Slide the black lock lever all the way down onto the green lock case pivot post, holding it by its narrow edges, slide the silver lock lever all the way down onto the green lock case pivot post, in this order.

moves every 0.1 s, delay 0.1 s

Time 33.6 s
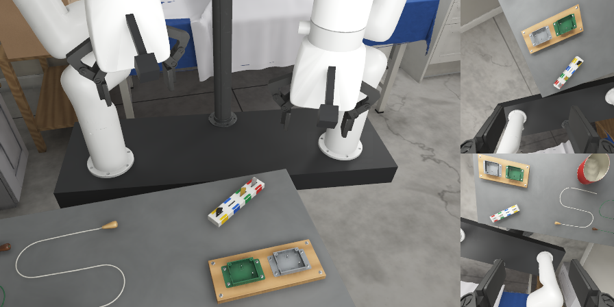C542 R468580376501600500409500458089e399545451 L539599379498600499401498514089e594543472

hold
R496500500 L498502500500504500500
R491500499 L494504500501510500489
R482500498 L488509500503518499500
R475500497 L482513500503527498479
R473500497 L477517500504533498500
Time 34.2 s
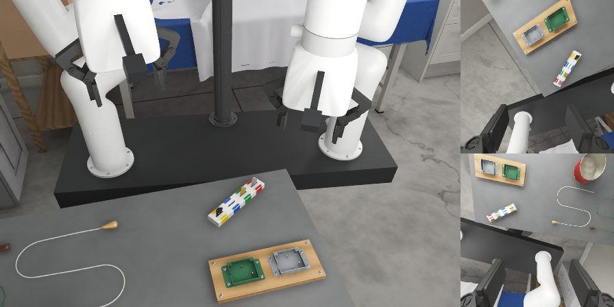C542 R462580376500600500409500458089e396546453 L535602379500600502407499537068e591542468

R475500497 L474519501504536498490
R481501498 L473520500504538497500
R487500498 L472521500503538496487
R494500499 L471521500502538496500
R497500500 L472522500502538496487
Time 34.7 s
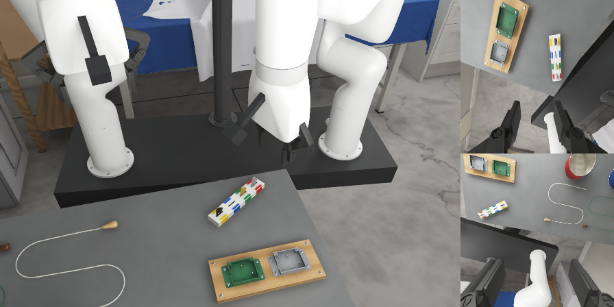C542 R453580375501600500409501458089e393548456 L521612379508599506448499586047e582542459

L472521500501538496500
L472522499501538495487
L472524500500538495500
L472525498499538495500
L473525499498538496500
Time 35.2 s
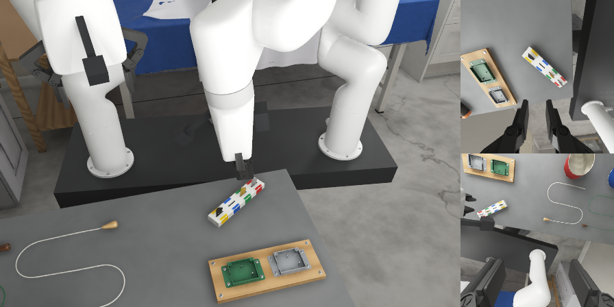C542 R453580375500600500409500458089e393548456 L507624378518598499512499599026e572544452

L472527499498538496500
L476527499498534496500
L480525499497529497500
L487520500497522498500
L492513500498514499500
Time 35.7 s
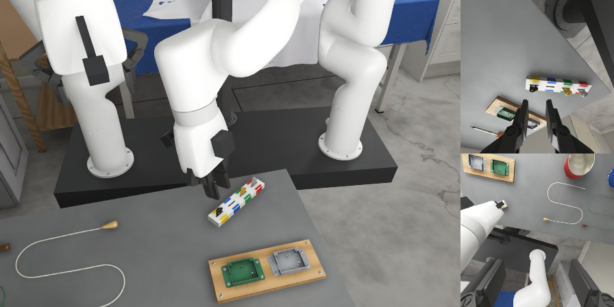C542 R453580375500600500409500458089e393548456 L496636378520597485563499578026e566546449

L496508499499507500500
hold
hold
hold
hold
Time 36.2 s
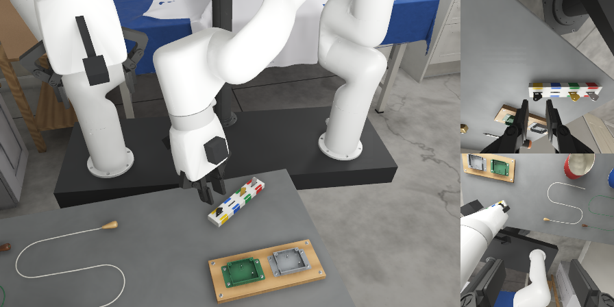C542 R453580375500600500409500458089e393548456 L495638378519597483567500574026e566546449

hold
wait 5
L501505500
L501510500500499500500
L502515501
L501516500
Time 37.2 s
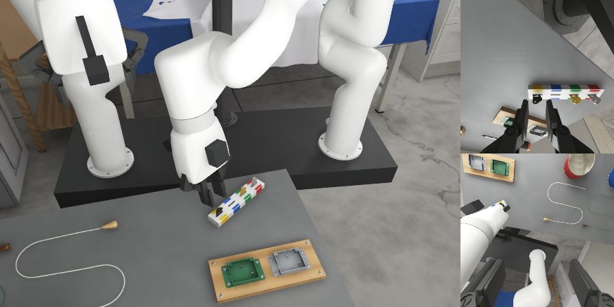C542 R453580375501600500409500458089e393548456 L496641378520597483567500574026e565546448

L501515500
L500514500
L500510500
L500508500
L500505500
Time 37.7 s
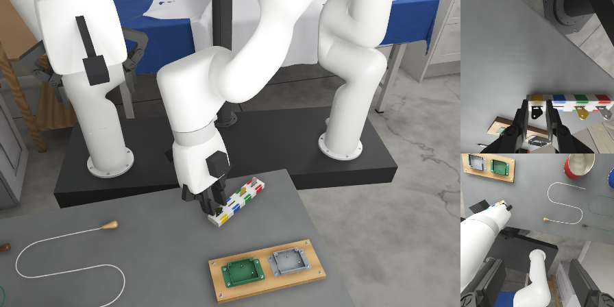C542 R453580375500600500409500458089e393548456 L496648378520597483567500574026e563547446

L500502500
hold
hold
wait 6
L499500500500500500489
hold
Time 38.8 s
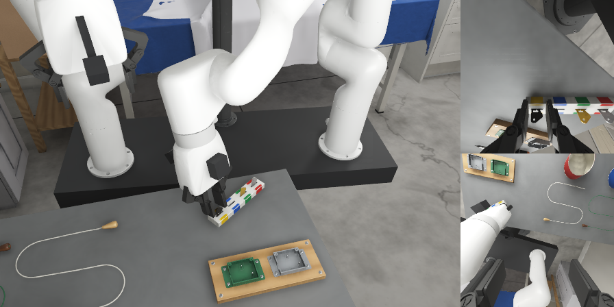C542 R453580375500600500409500458089e393548456 L496648378519597483567500575024e563547446

hold
L500500500500500500493
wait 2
L500500500500500500504
L500498500
L500496500
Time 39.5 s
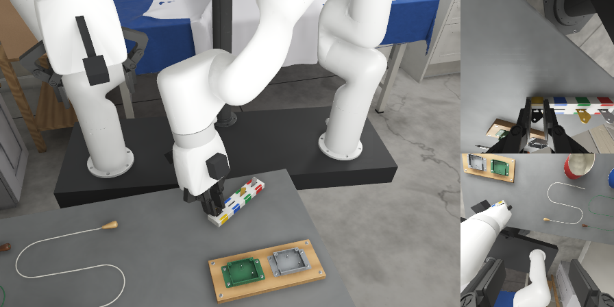C542 R453580375500600500409500458089e393548456 L496648378520597483567500574017e563547446

L500493500
L500493500501500501500
L502493499505500506500
L504495497510500512500
L506497495514500515500
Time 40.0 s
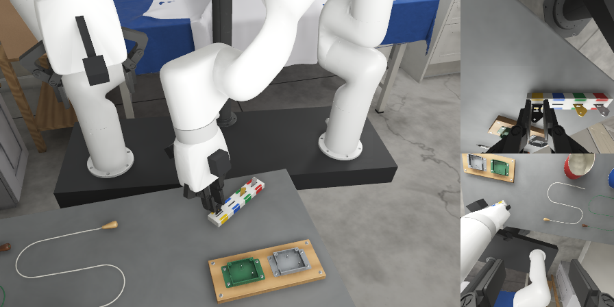C542 R453580375501600500409500458089e393548456 L496645377512599488567500574017e566546447

L506499494515500516500
L505498495514500516500
L506499495514499516500
L506501495515500516500
L506502495514500515500
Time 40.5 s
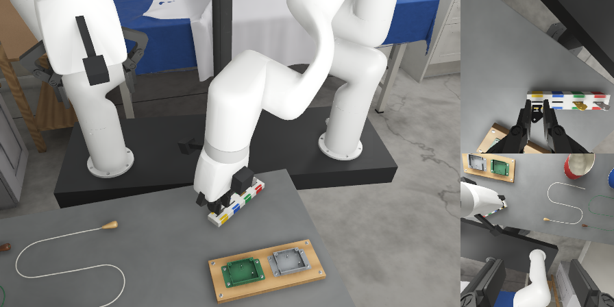C542 R453580375501600500409500458089e393548456 L499644375486598513567500574017e570546445

L505504495509500510500
L504505496
L503506497501500501500
L505507496
L505508496
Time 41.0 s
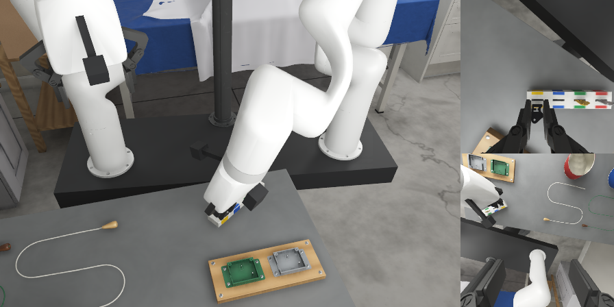C542 R453580375500600500409500458089e393548456 L501646373476595521567500574018e570546442

L503507498
L502504499
L501501499500500499490
L501497499
L501491500500500500500
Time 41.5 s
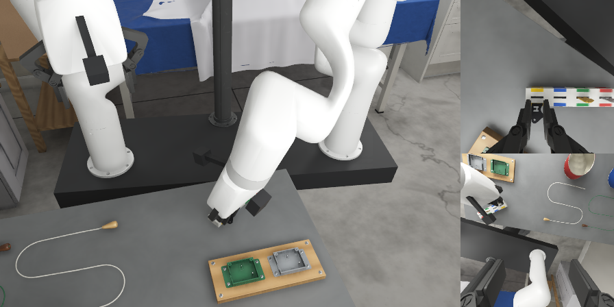C542 R453580375500600500409500458089e393548456 L502647372477595521567499575017e570547442

L500483500
L500480499
L500486500
hold
hold
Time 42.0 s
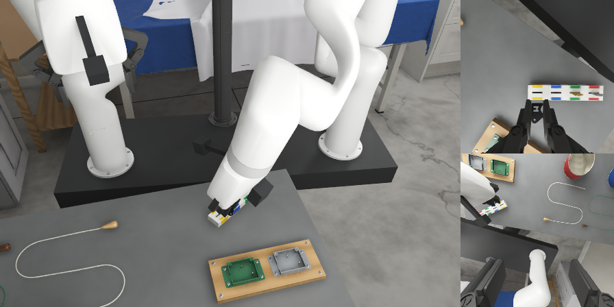C542 R453580375500600500409500458089e393548456 L502641372477595521567500575017e571546444

hold
L501492494501496501500
L503484486502490503500
L508479472503481506500
L512483461505474508500
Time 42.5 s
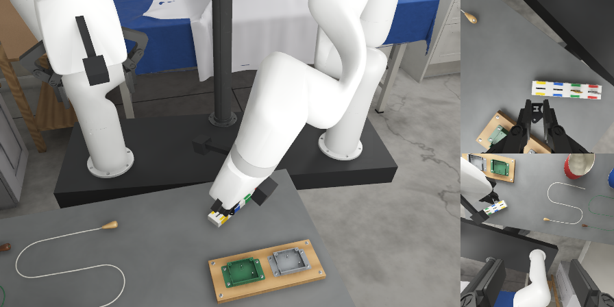C542 R453580375500600500409500458089e393548456 L503636367471594519556501583017e572545443

L515492452506469511500
L516501449505468512500e498504487
L514511456503471511500
L510517466501476508500
L506519479500484505500
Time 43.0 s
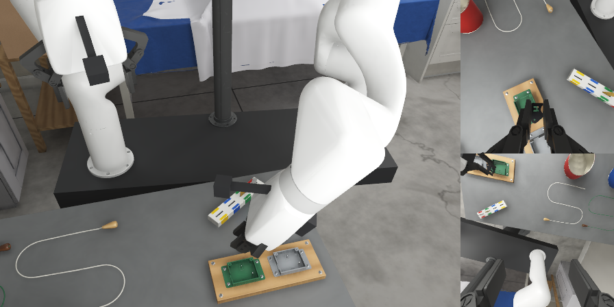C542 R453580375500600500409500458089e393548456 L510637345449586506511499599017e572548437

L504515489499491503500
L501507496
hold
hold
hold
hold
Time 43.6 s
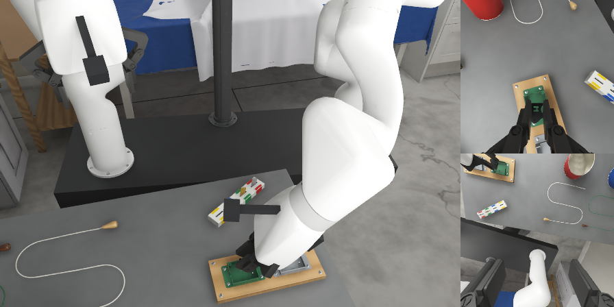C542 R453580375500600500409500458089e393548456 L511640342446584501503500600017e571548436

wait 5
L500503500
L500506500
L500509500
L500509499
L500508499
L499508500
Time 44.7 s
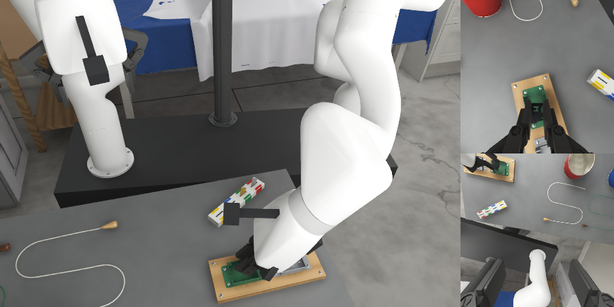C542 R453580375500600500409500458089e393548456 L511644342446584501503500600017e570549434

L499505501
L500503501
L500502500
hold
L500502500
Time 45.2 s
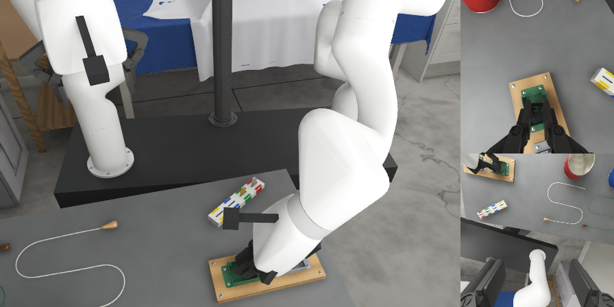C542 R453580375500600500409500458089e393548456 L511646342446584501503500600017e570550434

L501501500
L500501501
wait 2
L499501500
hold
L500501499
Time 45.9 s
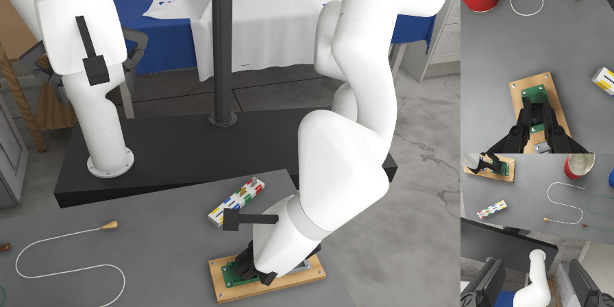C542 R453580375500600500409500458089e393548456 L511646342447585501503500600017e570550433

L500500500
L501500500
L500500500
L500501500
hold
L500501500
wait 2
L500500500500500500510
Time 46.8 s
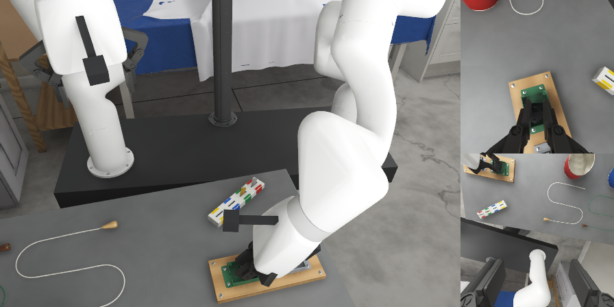C542 R453580375500600500409500458089e393548456 L511647342446584501503500600017e570550433

hold
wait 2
L500499500500500500503
L500498499500500500495
L501497499500500500500
L500496500
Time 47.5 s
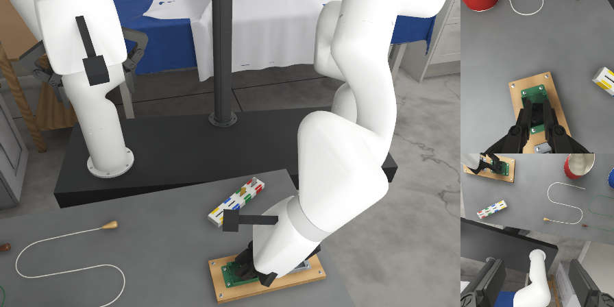C542 R453580375500600500409500458089e393548456 L511646342446584501503500600019e570550433

L501495499500497500489
L503497498500491500500
L504499497500487500500
L504500498500487500500
L502500498500490500500
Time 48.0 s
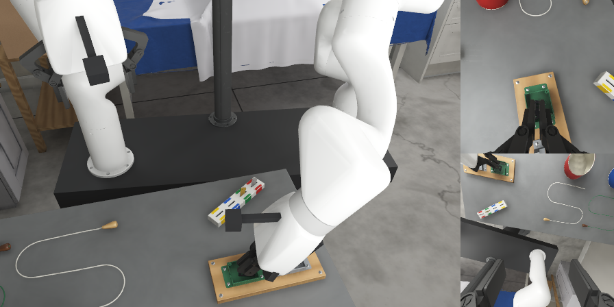C542 R453580375501600500409500458089e393548456 L512645341447584495490500600006e571548436

L501501499
L500503500
L500503500
L500503500
L500504500
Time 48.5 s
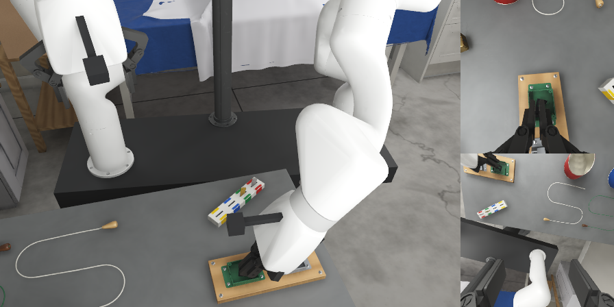C542 R453580375500600500409500458089e393548456 L512646341447584491484500599006e571548437

L500503500
L500503500
L500502500500500500497
L500502500
hold
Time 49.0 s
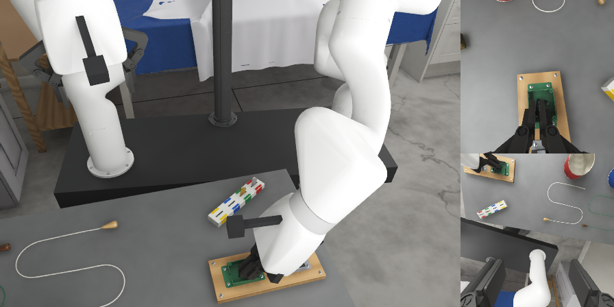C542 R453580375500600500409500458089e393548456 L512647341447584491484500599003e571548436

L500501500500500500505
hold
hold
hold
L500501500500500500497
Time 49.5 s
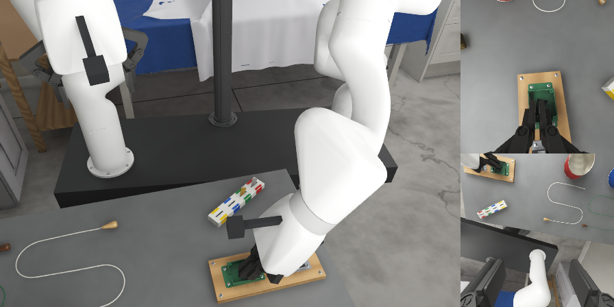C542 R453580375500600500409500458089e393548456 L512647341447584491484500599005e571548436

hold
hold
L500501500
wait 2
L500499500
L500496500
L500492500
L500488500500500500521
L500483500
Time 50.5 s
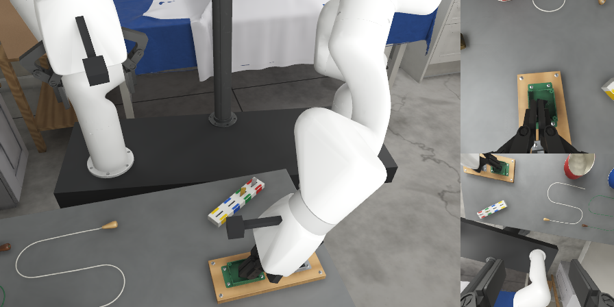C542 R453580375501600500409500458089e393548456 L512647341447585492484500599003e571548436

L500478500
L501490500
R500500499
L499499500
hold
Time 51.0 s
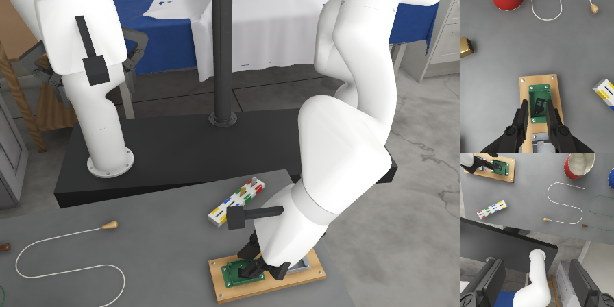C542 R453580375500600500409500458089e393548456 L512641341447584491484500599027e572547438

hold
hold
hold
L500494507500503497500
L500487516501508493500
L500481531501514487500
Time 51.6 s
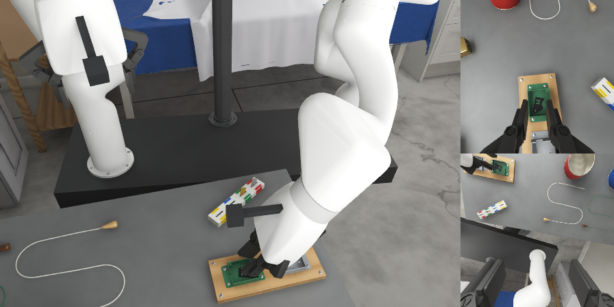C542 R453580375500600500409500458089e393548456 L512639344450587494489500599027e573546440

L501483543501519482500
L502486554499523478500
L502490558497525477500
L503495561495525476500
L503499560494525476500
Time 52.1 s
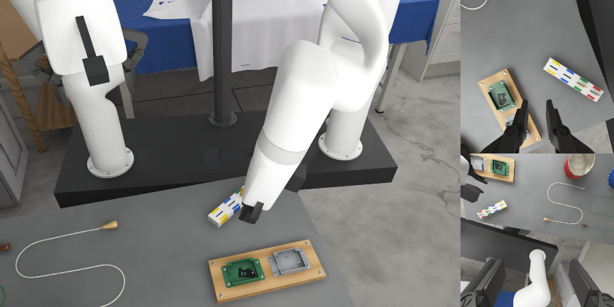C542 R453580375500600500409500458089e393548456 L513633369483599503527501596027e579543454

L503503559492525477500
L503507557490525478500
L502510550490522481500
L501512540491519485500
L502511524494512490500
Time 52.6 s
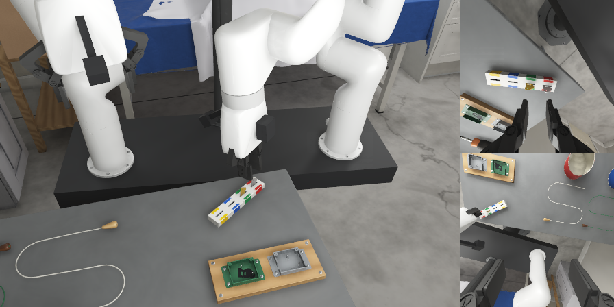C542 R453580375501600500409500458089e393548456 L514636395515598488562500579027e584542465

L501509515496508494500
hold
hold
L500500500
hold
hold
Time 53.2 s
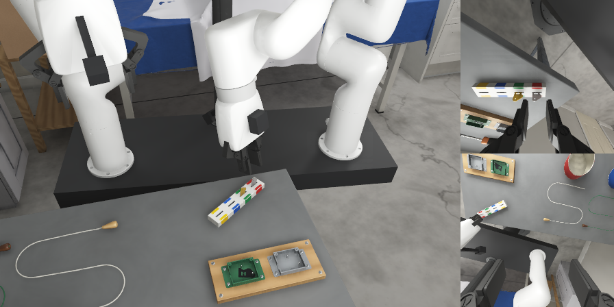C542 R453580375500600500409500458089e393548456 L514638399519597483567500574027e585542466

L500505500
L499510500
L500515500
L499515499
L500514499
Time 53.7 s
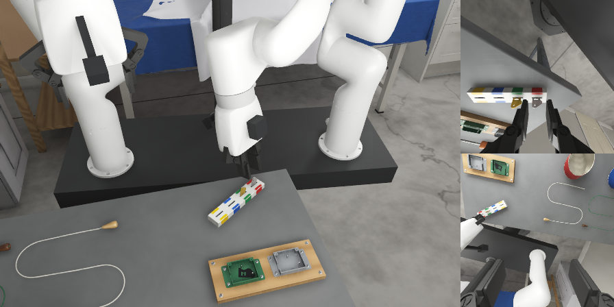C542 R453580375500600500409500458089e393548456 L514643398519597483567500574027e583542465

L500513500
L500510500
L500507500
L500504500
hold
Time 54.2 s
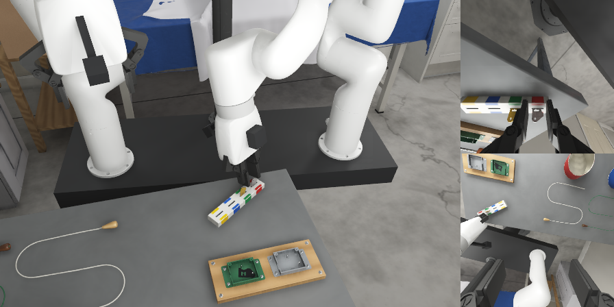C542 R453580375500600500409500458089e393548456 L514648398519597483567500574027e581542463

hold
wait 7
L501500500499500500489
hold
L500500500500500500500
hold
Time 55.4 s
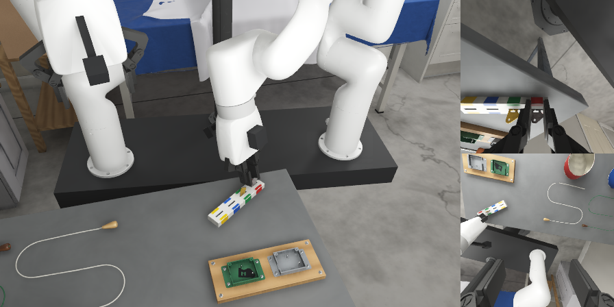C542 R453580375500600500409500458089e393548456 L514648398519597482567500574018e581542463

L500500500500500500493
L500500500
hold
L500498500500500500504
L500496500
L500493500
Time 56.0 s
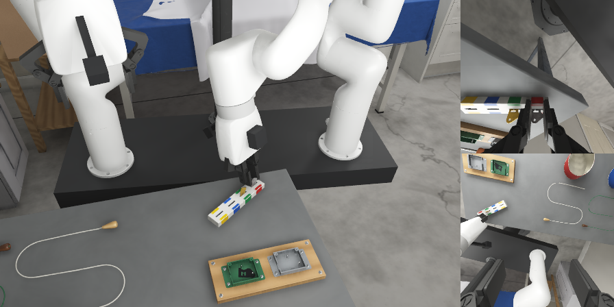C542 R453580375500600500409500458089e393548456 L514648398519597482567500574017e582542463

L500492500501500501500
L502493498506500506500
L504495496511500511500
L506498495514499515500
L505499496514500516500
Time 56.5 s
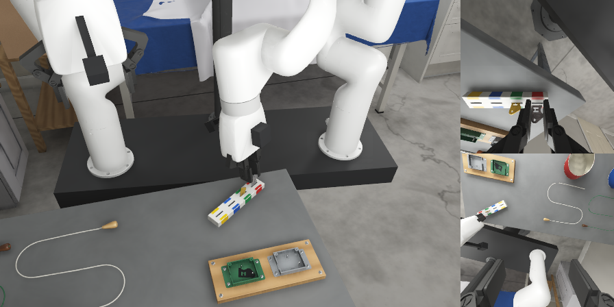C542 R453580375501600500409500458089e393548456 L515645397510599492567500574017e585542465

L505498495514500516500
L505499495514500516500
L505500495514500516500
L506502495513500515500
L505503495509500510500
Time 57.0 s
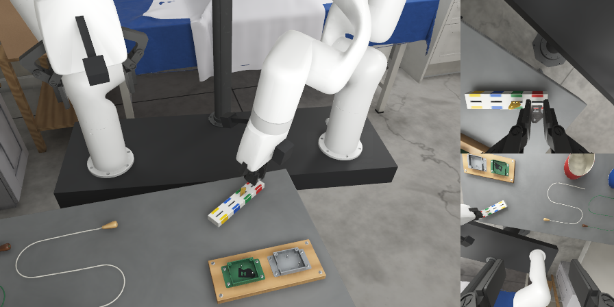C542 R453580375501600500409500458089e393548456 L518644395483597515567500574017e587542463

L504505496
L503506497501500500500
L504506497
L504507497
L504506498
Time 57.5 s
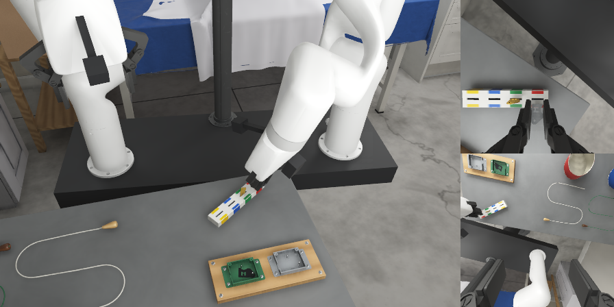C542 R453580375500600500409500458089e393548456 L519646393477595521567500574018e586542461

hold
L501501499500500500490
L500497500
L500491499
L500483499
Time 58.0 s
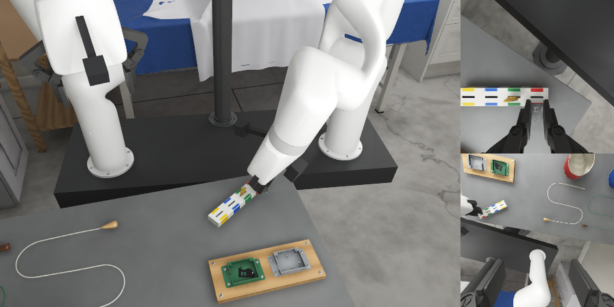C542 R453580375500600500409500458089e393548456 L520647393477595521567500574017e586542461

L500480500
L500486501
hold
hold
hold
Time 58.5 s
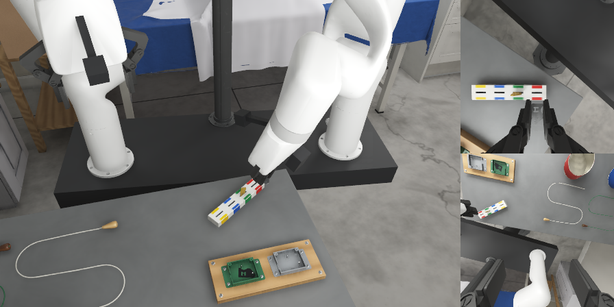C542 R453580375500600500409500458089e393548456 L520641393477595521567500574017e588542464

L498494492500496501500
L496488481501492502500
L493484464502486504500
L491487452503481506500
L489492440502477508500
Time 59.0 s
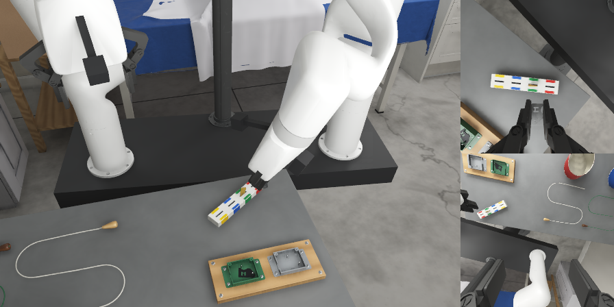C542 R453580375500600500409500458089e393548456 L518636380469593518553501585017e584542458

L488498436501476508500
L487507435501475508500
L487512437500476508500
L490519446499479508500e476511471
L493520458498483506500
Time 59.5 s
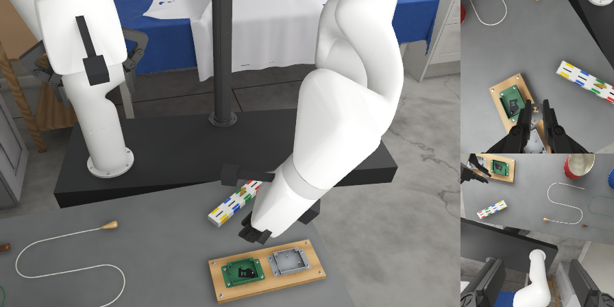C542 R453580375500600500409500458089e393548456 L512639350453588505515503599017e572546441

L495518475498488504500
L497513487498493502500
L499507495
hold
hold
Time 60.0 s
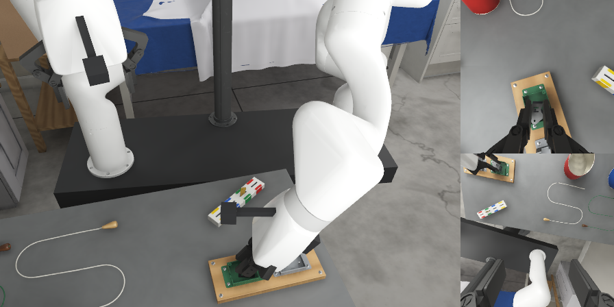C542 R453580375500600500409500458089e393548456 L511644342449586497504506600017e568549437

hold
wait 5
L500501500503500501500
L499502499505500502500
L500503499504500503500
L499503500502500502500
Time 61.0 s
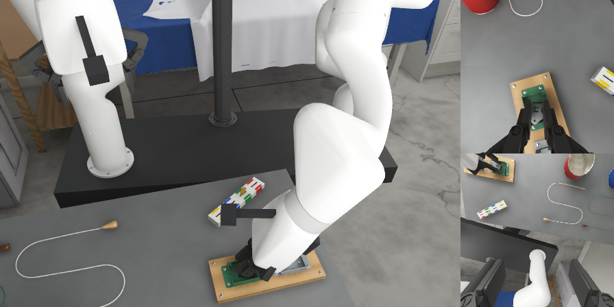C542 R453580375500600500409500458089e393548456 L510645342448585500503502600017e567549435

L500502500
L500502499
L500502499
L500502500
L500502501
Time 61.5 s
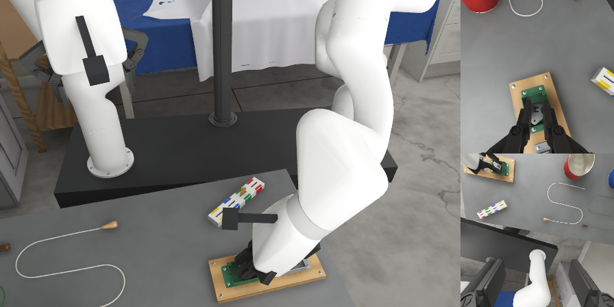C542 R453580375500600500409500458089e393548456 L510646342447585501503501600017e567550435

hold
hold
L500501501
L499501500501500500500
hold
L500501499
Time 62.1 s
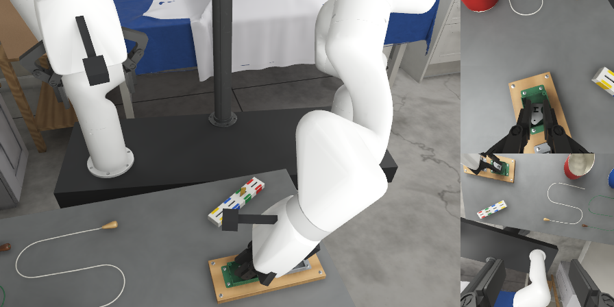C542 R453580375500600500409500458089e393548456 L510647342447585502503500600017e567550434

hold
L501500500
hold
L500500500
L500501500
hold
L500501500
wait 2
L500500500500500500510
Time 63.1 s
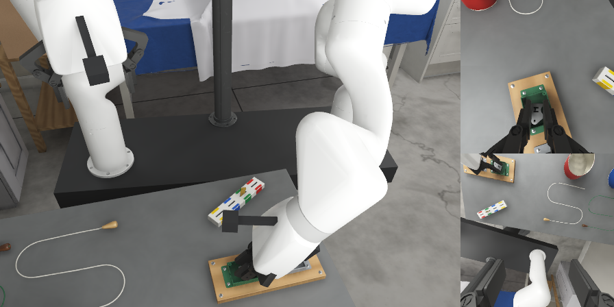C542 R453580375500600500409500458089e393548456 L510647342447585502503500600017e567550434

hold
hold
hold
L501499499500500500492
L501497499
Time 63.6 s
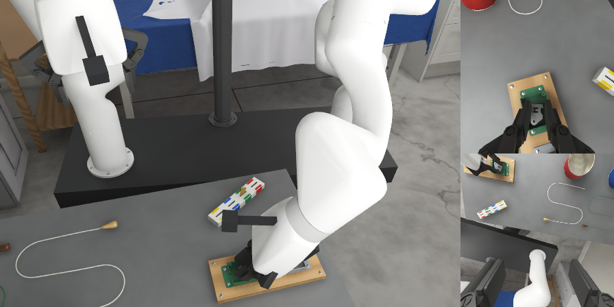C542 R453580375500600500409500458089e393548456 L510647342447585502503500600025e567550434

L501496499
L500495500
L500495500500496500489
L502496498500491500500
L504499498500487500500
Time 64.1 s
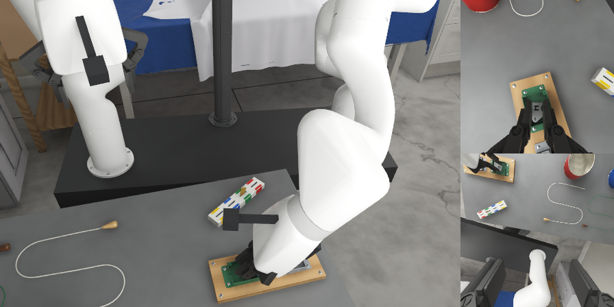C542 R453580375500600500409500458089e393548456 L511645342447584500500500600006e568549436

L505500497500487499500
L504500498500490499500
L501501499500495500500
L500502500
L500503500
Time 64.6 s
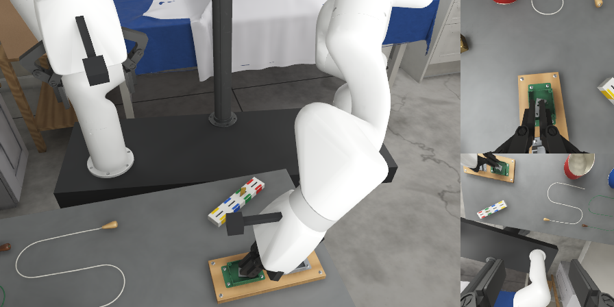C542 R453580375500600500409500458089e393548456 L512645341448585492484500599006e568548438

L500503500
L500503500
L500502500
L499502500
L500502500500500500497
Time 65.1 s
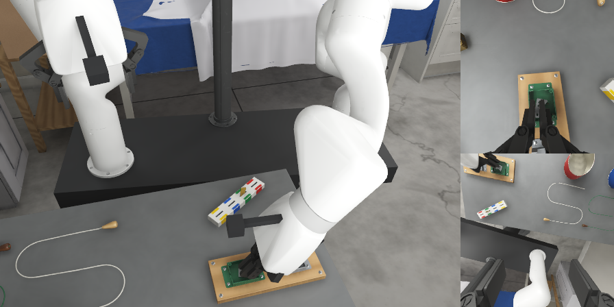C542 R453580375500600500409500458089e393548456 L512646341448585491484500599006e568548437

L500502500
hold
L500501500500500500505
hold
hold
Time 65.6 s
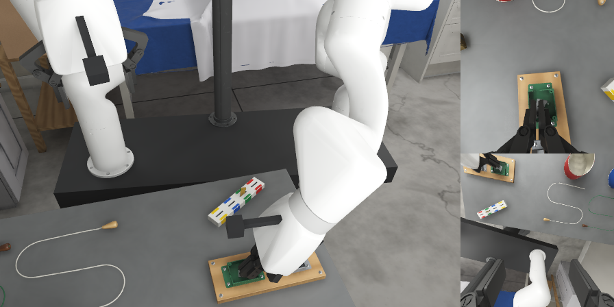C542 R453580375500600500409500458089e393548456 L512647341448585492484500599006e568549437

L500500500500500500497
hold
hold
L500500500500500500505
hold
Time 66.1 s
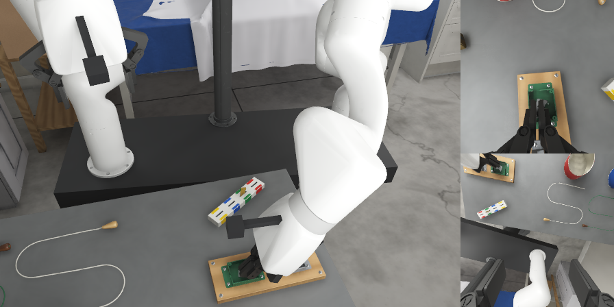C542 R453580375500600500409500458089e393548456 L512647341448585491484500599003e568549437

hold
hold
L500498500
L500495500
L500492500
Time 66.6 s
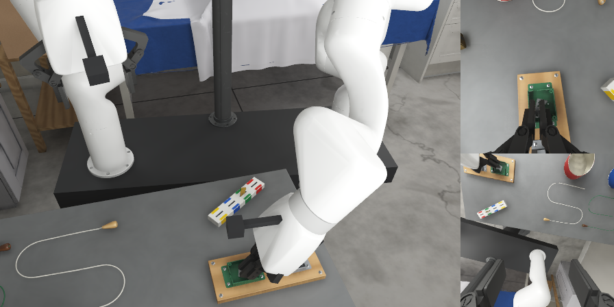C542 R453580375500600500409500458089e393548456 L512646341448585492484500599006e568548437

L500491500500500500521
L500490500
L500489500
L500491500
hold
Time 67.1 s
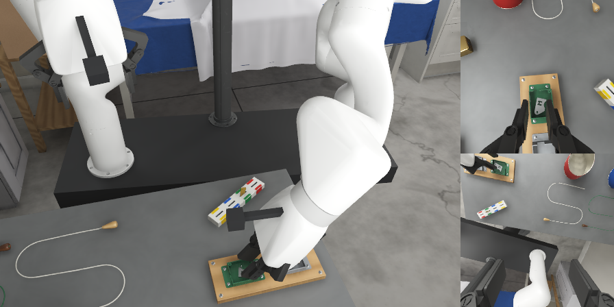C542 R453580375500600500409500458089e393548456 L512641341448585491484500599027e570547439

hold
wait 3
L501492502500500500522
L503482506500500500540
L508468512499500500540
L511462519500500500540
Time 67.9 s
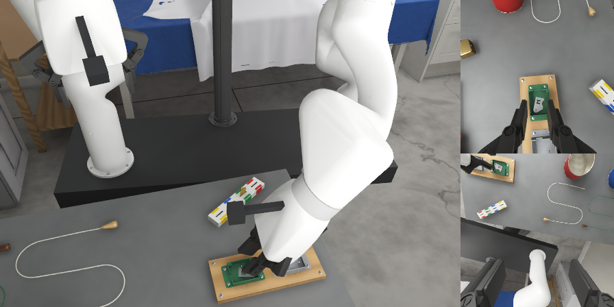C542 R453580375501600500409500458089e393548456 L513636342447585491484500599045e573545443

L512461521500500500535
L511467520
L508479515
L505487508
L502494504
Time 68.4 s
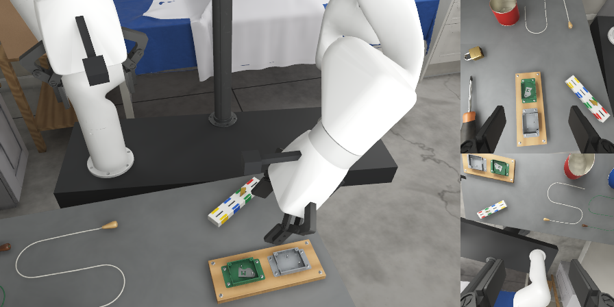C542 R453580375501600500409500458089e393548456 L518621351447585491484501599089e583542454

hold
L500499500
hold
hold
hold
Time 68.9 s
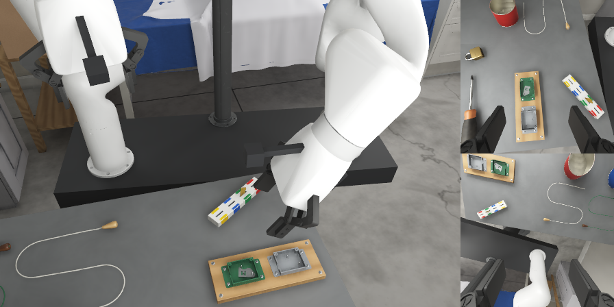C542 R453580375500600500409500458089e393548456 L518620352448585491484500599089e583542455

hold
hold
hold
hold
hold
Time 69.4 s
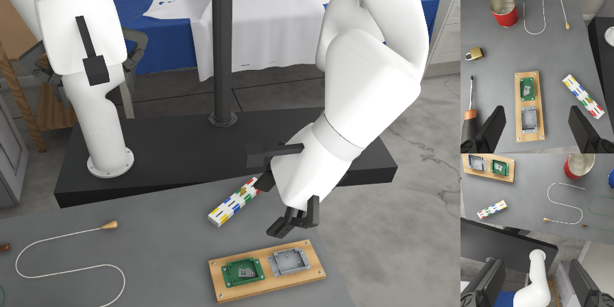C542 R453580375500600500409500458089e393548456 L518620352448585491484500599089e583542455

hold
hold
hold
hold
hold
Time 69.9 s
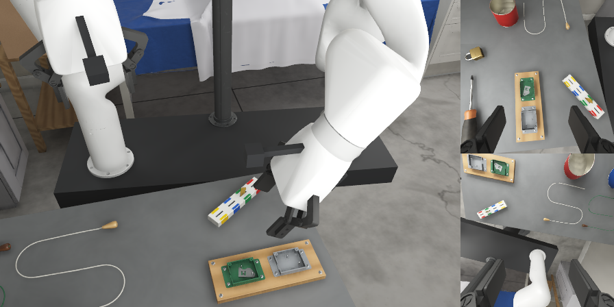C542 R453580375500600500409500458089e393548456 L518620352448585491484500599089e583542455

done
